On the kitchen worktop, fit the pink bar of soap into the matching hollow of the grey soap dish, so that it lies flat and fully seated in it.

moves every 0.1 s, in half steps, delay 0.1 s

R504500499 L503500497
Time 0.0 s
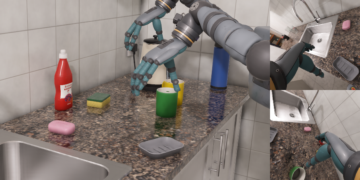C516 R514551585500600500404500471096t515488623i521606624m504606625r487607622l472604602e577528641 L519564503500600500596500529096t515512623i521394624m504394625r487393622l472396602e571533451

R501512507497502503500
R496534521494508505500
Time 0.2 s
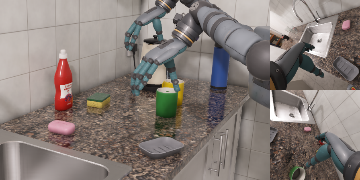C516 R514552586500600500404500471096t515488623i521606624m504606625r487607622l472604602e577528641 L519564503500600500596500529096t515512623i521394624m504394625r487393622l472396602e571533451

R483558529488512507500
R464576529483516511500
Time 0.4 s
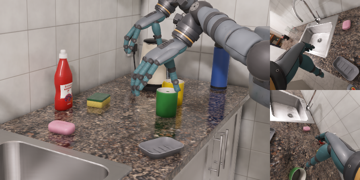C516 R512556588497600496403497475096t515488623i521606624m504606625r487607622l472604602e576536642 L519564503500600500596500529096t515512623i521394624m504394625r487393622l472396602e571533451

R444582517482520509500
R432576498485522507500 L503498497
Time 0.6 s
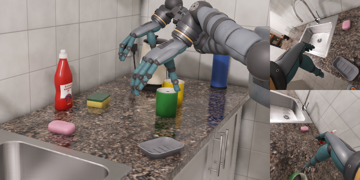C516 R507565591493599489402491482096t515488623i521606624m504606625r487607622l472604602e572555641 L519565504500600500596500529096t515512623i521394624m504394625r487393622l472396602e571533451

R429560485489520506500e487502493
R434542479491518505500e468508482
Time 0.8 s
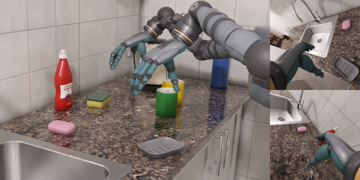C516 R499573590490598484401489490096t515488623i521606624m504606625r487607622l472604602e572562639 L519564503500600500596500529096t515512623i521394624m504394625r487393622l472396602e571533451

R436532475493518503500
R430534464494518502500 L503500500
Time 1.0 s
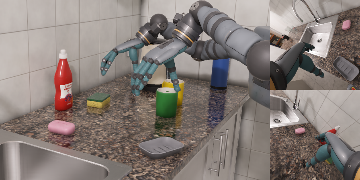C516 R491578587488598482401488497096t515488623i521606624m504606625r487607622l472604602e569562638 L519564503500600500596500529096t515512623i521394624m504394625r487393622l472396602e572533451

R420536454497522500500
R415534445500524497500
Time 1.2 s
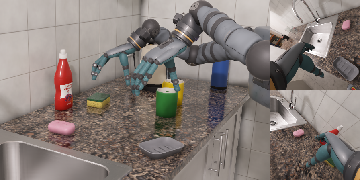C516 R483582583487597480401488504096t515488623i521606624m504606625r487607622l472604602e563566633 L519564503500600500596500529096t515512623i521394624m504394625r487393622l472396602e571533451

R415532440505526496500
R420534436508526494500
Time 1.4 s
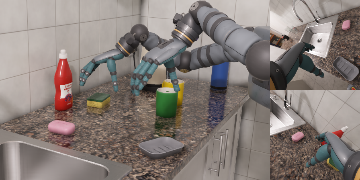C516 R471587575488598483402490516096t515488623i521606624m504606625r487607622l472604602e549571617 L519564503500600500596500529096t515512623i521394624m504394625r487393622l472396602e571533451

R423538434509526492500
R431540437512526493500e442476393
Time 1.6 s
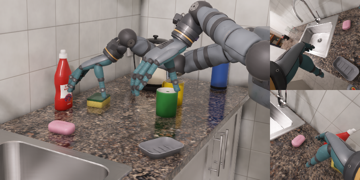C516 R462591568490599487403493524096t515488623i521606624m504606625r487607622l472604602e542571605 L519564503500600500596500529096t515512623i521394624m504394625r487393622l472396602e571533451

R441540442515524493500e451460398
R450538451513522494500e459452402
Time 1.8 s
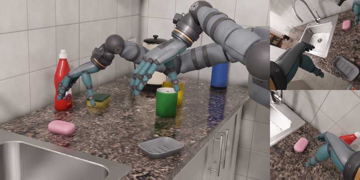C516 R455596561492600494406495532096t515488623i521606624m504606625r487607622l472604602e536567595 L519564503500600500596500529096t515512623i521394624m504394625r487393622l472396602e571533451

R462536459512518496500e470458403
R471534467510516497500e480458403
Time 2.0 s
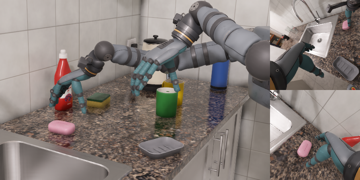C516 R451599557494600498407495537096t515488623i521606624m504606625r487607622l472604602e534564589 L519565503500600500596500529096t515512623i521394624m504394625r487393622l472396602e571533451

R481528477507510499500e490466421
R490516488
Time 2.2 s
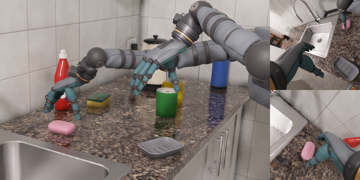C516 R448603554496600502409495542096t515488623i521606624m504606625r487607622l472604602e532560579 L519564503500600500596500529096t515512623i521394624m504394625r487393622l472396602e571533452

R499510496
R503504500
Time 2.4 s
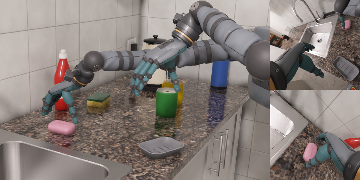C516 R447604553495600503410495542096t515488623i521606624m504606625r487607622l472604602e532558574 L519564503500600500596500529096t515512623i521394624m504394625r487393622l472396602e571533452

R506500501500502500500
hold
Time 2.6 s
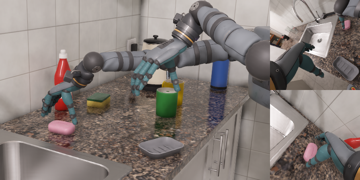C516 R446605553495600502410495542096t515488623i521606624m504606625r487607622l472604602e532558573 L519564503500600500596500529096t515512623i521394624m504394625r487393622l472396602e571533451

hold
hold
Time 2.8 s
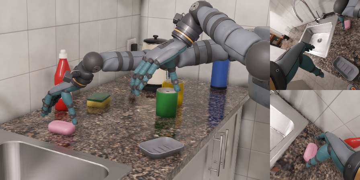C516 R446605553495600503410495543096t515488623i521606624m504606625r487607622l472604602e532557573 L519564503500600500596500529096t515512623i521394624m504394625r487393622l472396602e571533451

hold
R507500502
R507504502t500502501i500499500m500499500r500499500l500499500e501494494
R508512501500498500500t500507502i500497501m500498500e502498499
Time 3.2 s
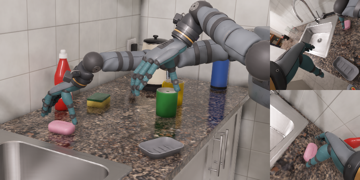C516 R446605553495600503410495543096t515488623i521606624m504606625r487607622l472604602e532557573 L519564503500600500596500529096t515512623i521394624m504394625r487393622l472396602e571533451

R508520501498496501500t500501500i500499500m500499500e500504503
R510530502i500501500e500506500
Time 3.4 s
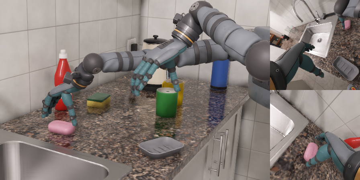C516 R446606553495600503410495542096t515491624i521604625m504605625r487606622l472603603e532557574 L519564503500600500596500529096t515512623i521394624m504394625r487393622l472396602e571533451

R510528502500498500500t500501500i500498501m500496500r500496500l500498502
R508520501t500502501i500497501l500497502
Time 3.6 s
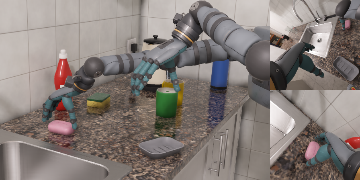C516 R447610553495600502409495541096t515490624i521605624m504605625r487605622l472603602e532559575 L519564503500600500596500529096t515512623i521394624m504394625r487393622l472396602e571533451

R506512501
R506504501l500499501
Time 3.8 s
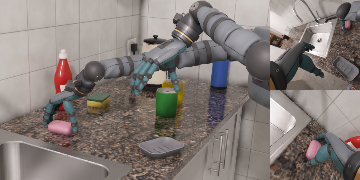C516 R447612553495600502409495541095t515492624i521602625m504602625r488602622l472602604e532559575 L519564503500600500596500529096t515512623i521394624m504394625r487393622l472396602e571533451

hold
Rt500501500i500499500m500498500r500499500l500503499
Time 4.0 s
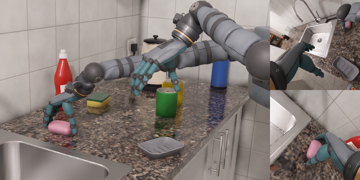C516 R447613553495600502409495541093t515493624i521601626m504601625r488602622l472601604e532559574 L519564503500600500596500529096t515512623i521394624m504394625r487393622l472396602e571533451

Rt500506500i500493500m500493500r500493500l500499501
Rt500511500i500489500m500488500r500488500l500493503
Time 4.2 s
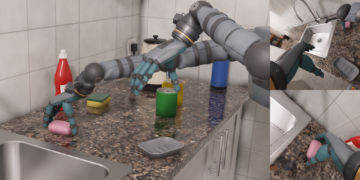C516 R447613553495600502409495541092t515493625i521601626m504601625r488602622l472602604e532559574 L519564503500600500596500529096t515512623i521394624m504394625r487393622l472396602e571533451

Rt500510500i500490500m500490500r500489500l500490504
Rt500503501i500503500m500501500r500498500l500496502
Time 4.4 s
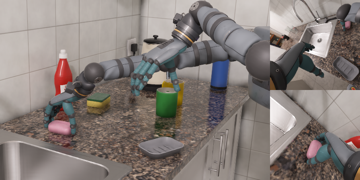C516 R447613553495600502409495541082t515497625i521594626m504596625r488595622l472599605e532559574 L519564503500600500596500529096t515512623i521394624m504394625r487393622l472396602e571533451

Rt500511502i500502501m500501500r500503500
Rt500518502i500497501m500498500
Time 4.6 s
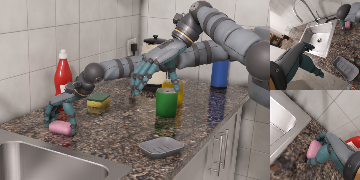C516 R447613553495600502409495541082t516497624i521593626m504594625r488591622l472594607e532559574 L519564503500600500596500529096t515512623i521394624m504394625r487393622l472396602e571533451

Rt499515502i500494501m500495500r500498500
Rt499513501i500492501m500492500r500496500l500498501
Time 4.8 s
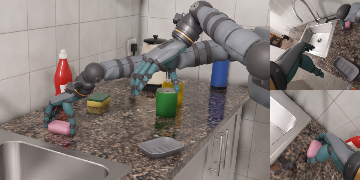C516 R447613553495600502409495541081t516501625i521596626m504598625r487594622l472595607e532559574 L519564503500600500596500529096t515512623i521394624m504394625r487393622l472396602e571533451

hold
Rr500496500
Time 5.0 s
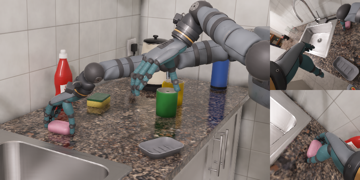C516 R447613553495600502409495541079t515501626i521595626m504597625r487593621l472594607e532559574 L519564503500600500596500529096t515512623i521394624m504394625r487393622l472396602e571533451

hold
hold
R516472497 L507494489
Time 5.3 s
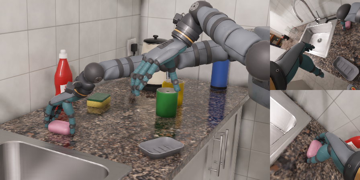C516 R447613553495600502409495541079t515501626i521594626m504596625r487592621l472593608e532559574 L519564503500600500596500529096t515512623i521394624m504394625r487393622l472396602e571533451

R525446493500498500500 L509486480
R540440489498490501500 L511482476
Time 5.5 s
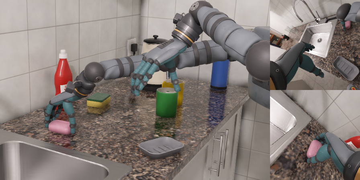C516 R448611552496600502409495541079t515501626i521594626m504596625r487592621l472593608e532559576 L519564502500600500596500529096t515512623i521394624m504394625r487393622l472396602e572533451

R555446482498480501500 L511482473
R562454478500474500500 L511482473
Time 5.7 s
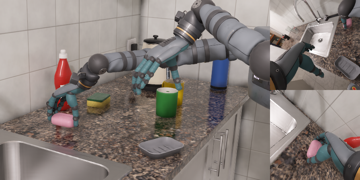C516 R451604551495600502408495538079t515501626i521594626m504596625r487592621l472593608e532558583 L520562500500600500596500529096t515512623i521394624m504394625r487393622l472396602e573532449

R574458471502470499500 L511482473
R592462464500464497500 L512482470
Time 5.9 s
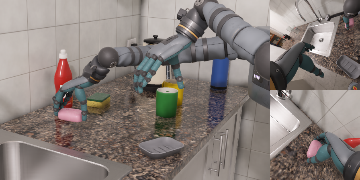C516 R458599549494600501404494529079t515501626i521594626m503596625r487592621l472593608e533557590 L521560497500600500596500529096t515512623i521394624m504394625r487393622l472396602e575532447

R607468460499460498500 L511484473
R613476458499458498500 L509488480
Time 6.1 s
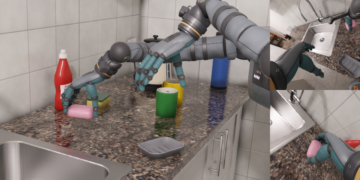C516 R470595544494600501401494512079t515501626i521594626m503596625r487592621l472593608e535557599 L522558493500600500596500529096t515512623i521394624m504394625r487393622l472396602e578531444

R614484454500458500500 L505492491
R614490454502458499500
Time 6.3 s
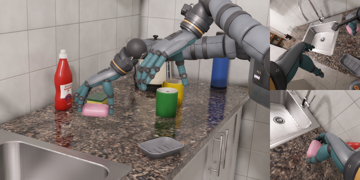C516 R479593540494600500400494500079t515501626i521594626m503596625r487592621l472593608e536556602 L523557491500600500596500529096t515512623i521394624m504394625r487393622l472396602e579531443

R614500454500456497500
R613506455500456497500t498514500i499495500m501494500r501497500
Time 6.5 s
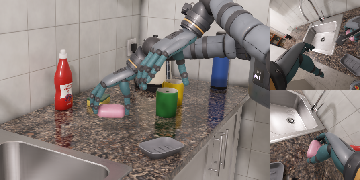C516 R492591535494600499401494484079t515501626i521593626m503596625r487592621l472593608e537557605 L523557491500600500596500529096t515512623i521394624m504394625r487393622l472396602e579531443

R613514455500458497500
R612520454499458498500e502526493
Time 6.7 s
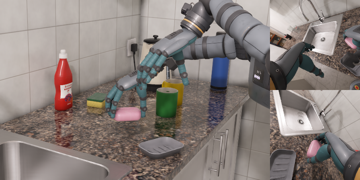C516 R504592531494600498405494468079t515501625i521593626m504596625r487592621l472593608e537557606 L522557491500600500596500529096t515512623i521394624m504394625r487393622l472396602e579531443

R598528459499462498500
R579534470499468498500t500515500i499494500m501493500r501496500
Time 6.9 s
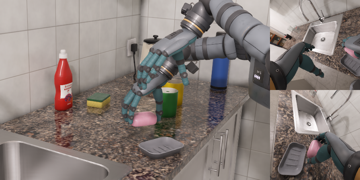C516 R516594526495600497411494454079t514501625i521593626m504596625r487592621l472593608e538560605 L522557491500600500596500529096t515512623i521394624m504394625r487393622l472396602e579531443

R553532480500480500500
R530522489500492500500 L503500500
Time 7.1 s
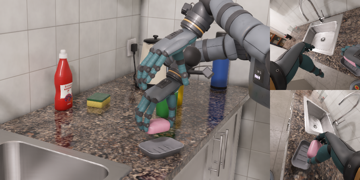C516 R525598522495600497418494443079t515500625i521593626m504596625r488592621l472593608e538563604 L523557491500600500596500529096t515512623i521394624m504394625r487393622l472396602e579531443

R513512494
R506506498
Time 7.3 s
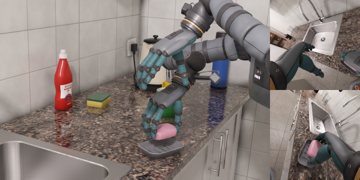C516 R528601521495600496420494440079t515500625i521593626m504595625r488592621l472593608e538565603 L522557491500600500596500529096t515512623i521394624m504394625r487393622l472396602e579531443

hold
hold
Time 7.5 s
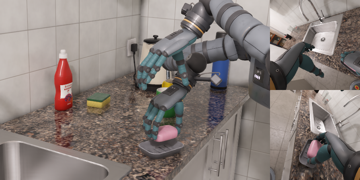C516 R529602521495600496420494440079t515500625i521593626m504595625r488592621l472593608e538565603 L522557491500600500596500529096t515512623i521394624m504394625r487393622l472396602e579531443

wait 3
R503498500
R504498502 L506498501
hold
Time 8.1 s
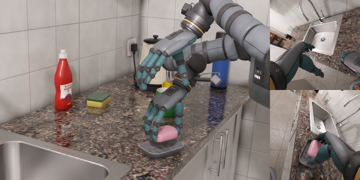C516 R529602521496600496420494440079t515500625i521593626m504595625r488592621l472593608e538565603 L523557491500600500596500529096t515512623i521394624m504394625r487393622l472396602e579531443

hold
hold
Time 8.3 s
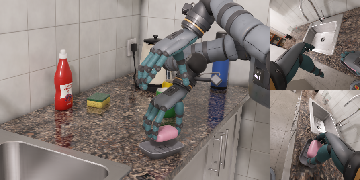C516 R529602521496600496420494440079t515500625i521593626m504595625r488592621l472593608e538565603 L523557491500600500596500529096t515512623i521394624m504394625r487393622l472396602e579531443

R502510499
R500524500t501516501i498494501l500499500
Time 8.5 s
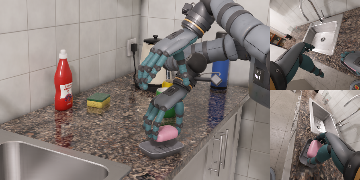C516 R529602521496600496420494440079t515500625i521593626m504595625r488592621l472593608e539565603 L523557491500600500596500529096t515512623i521394624m504394625r487393622l472396602e579531443

R500534500
R499534498500500500500
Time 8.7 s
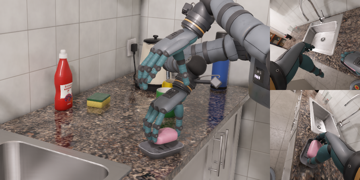C516 R529604521496600497420495440079t515500625i521593626m504595625r488592621l472592608e539566603 L523557491500600500596500529096t515512623i521394624m504394625r487393622l472396602e579531443

R502526499
R503514500
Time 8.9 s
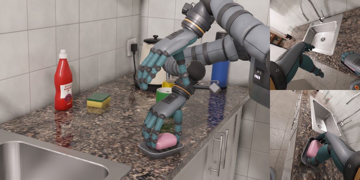C516 R528609521496600497420495440079t516501625i521593626m504595625r488591621l472592608e540568604 L523557491500600500596500529096t515512623i521394624m504394625r487393622l472396602e579531443

R503506500
R501504502
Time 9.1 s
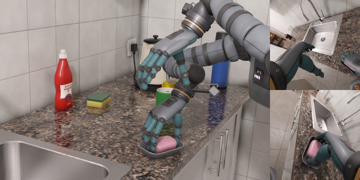C516 R528610520496600497420495440079t516501625i521593626m504595625r488591621l472592608e540569604 L523557491500600500596500529096t515512623i521394624m504394625r487393622l472396602e579531443

hold
Rt499515501i499494501m500493500
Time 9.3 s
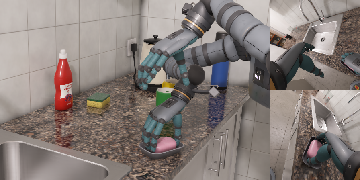C516 R528611520496600496420495440079t516501625i521593626m504595625r488591621l472592608e540569604 L523557491500600500596500529096t515512623i521394624m504394625r487393622l472396602e579531443

R503500500
hold
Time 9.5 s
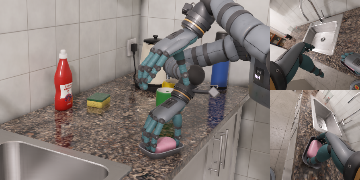C516 R528611520496600497420495440079t516501625i521593626m504595625r488591621l472592608e540569604 L523557491500600500596500529096t515512623i521394624m504394625r487393622l472396602e579531443

Rt499511501i500495500m500495500
Rt500504500i500499500m500498500r500499500
Rt500499500i500501500m500501500r500501500
Rt500499500i500502500m500502500r500502500l500502500
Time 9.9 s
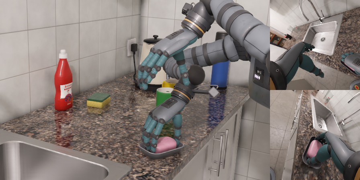C516 R528611520496600497420495440082t516498625i521594626m504596625r487592621l472592608e540569604 L523557491500600500596500529096t515512623i521394624m504394625r487393622l472396602e579531443

Rt500499500i500502500m500502500r500502500l501500500
Rt500498500i500502500m500502500r500503500l500501500
Ri499502500m500502500l500502499
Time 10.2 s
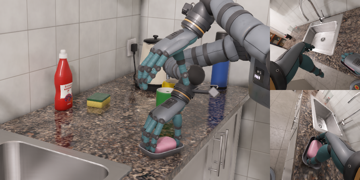C516 R528611520496600497420495440083t516498625i521595626m504598625r487593621l472593608e540569604 L523557491500600500596500529096t515512623i521394624m504394625r487393622l472396602e579531443

hold
Rt501497500i500502500l500502499
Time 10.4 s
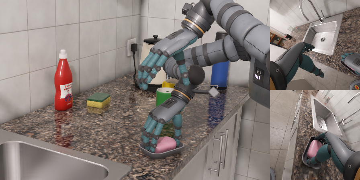C516 R528611520496600497420495440085t515498625i521596626m504599625r487595621l472594607e540569604 L523557491500600500596500529096t515512623i521394624m504394625r487393622l472396602e579531443

R503496500i500502500m500501500
R503488500t501496500i500503500m500503500r500502500l499505498
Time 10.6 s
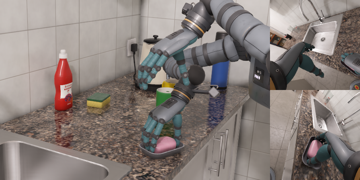C516 R528611520496600497420495440085t515498625i520597626m504599625r487595621l473592608e540569604 L523557491500600500596500529096t515512623i521394624m504394625r487393622l472396602e579531443

R503474500t500492498i501506498m500505500r500508500l499507497
R503458500t499492498i501507498l499509495
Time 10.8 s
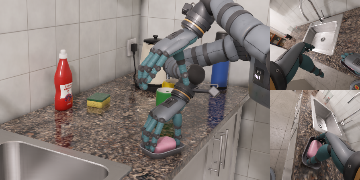C516 R528610520496600497420495440088t516496625i520598626m504600625r487596621l473594607e540569604 L523557491500600500596500529096t515512623i521394624m504394625r487393622l472396602e579531443

R502436499t499494498i501503499m500503500r500506500l500508496
R500418500t499498499r500503500
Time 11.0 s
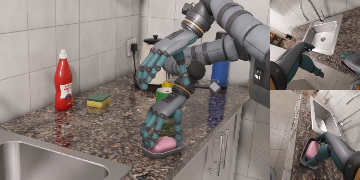C516 R528605520496600496420495440096t516491624i521601626m504603625r487602621l472599605e539567603 L523557491500600500596500529096t515512623i521394624m504394625r487393622l472396602e579531443

R501410502
R503412500502500499500t500501500l500501500
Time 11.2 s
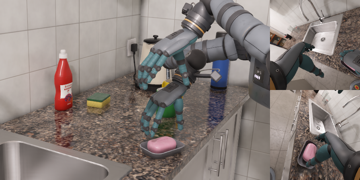C516 R528597520496600496420494440096t515489623i521602626m504604625r487605621l472603603e537562602 L523557491500600500596500529096t515512623i521394624m504394625r487393622l472396602e579531443

R503432500
R503456500i500503499
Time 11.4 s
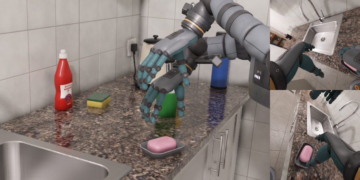C516 R528587520496600497420495440096t515489623i521602626m504604625r487605621l472604603e535557601 L523557491500600500596500529096t515512623i521394624m504394625r487393622l472396602e579531443

R503478500
hold
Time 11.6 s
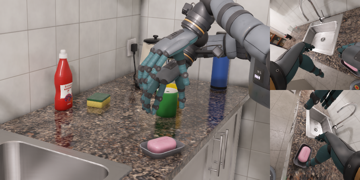C516 R528582520496600497420495440096t515490623i521602626m504604625r487605621l472603603e535554600 L523557491500600500596500529096t515512623i521394624m504394625r487393622l472396602e579531443

hold
hold
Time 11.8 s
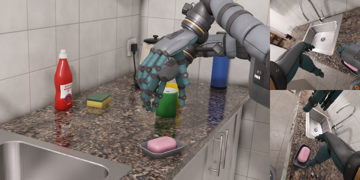C516 R528581520496600497420495440096t515490623i521603625m504604625r487605621l472603603e534553599 L523557491500600500596500529096t515512623i521394624m504394625r487393622l472396602e579531443

hold
hold
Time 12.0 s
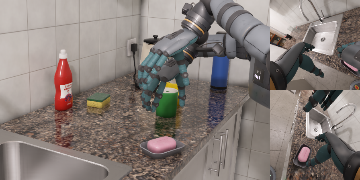C516 R528581520496600497420495440096t515490623i521603625m504604625r487605621l472603603e534553599 L523557491500600500596500529096t515512623i521394624m504394625r487393622l472396602e579531443

hold
hold
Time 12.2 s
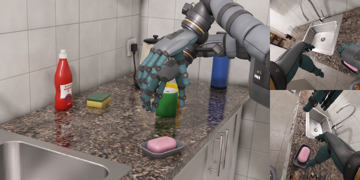C516 R528581520496600497420495440096t515490623i521603625m504604625r487605621l472603603e534553599 L523557491500600500596500529096t515512623i521394624m504394625r487393622l472396602e579531443

hold
hold
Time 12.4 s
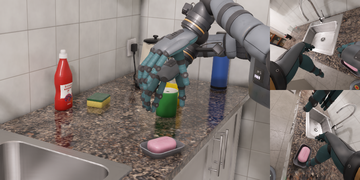C516 R528581520496600497420495440096t515490623i521603625m504604625r487605621l472603603e534553599 L523557491500600500596500529096t515512623i521394624m504394625r487393622l472396602e579531443

done
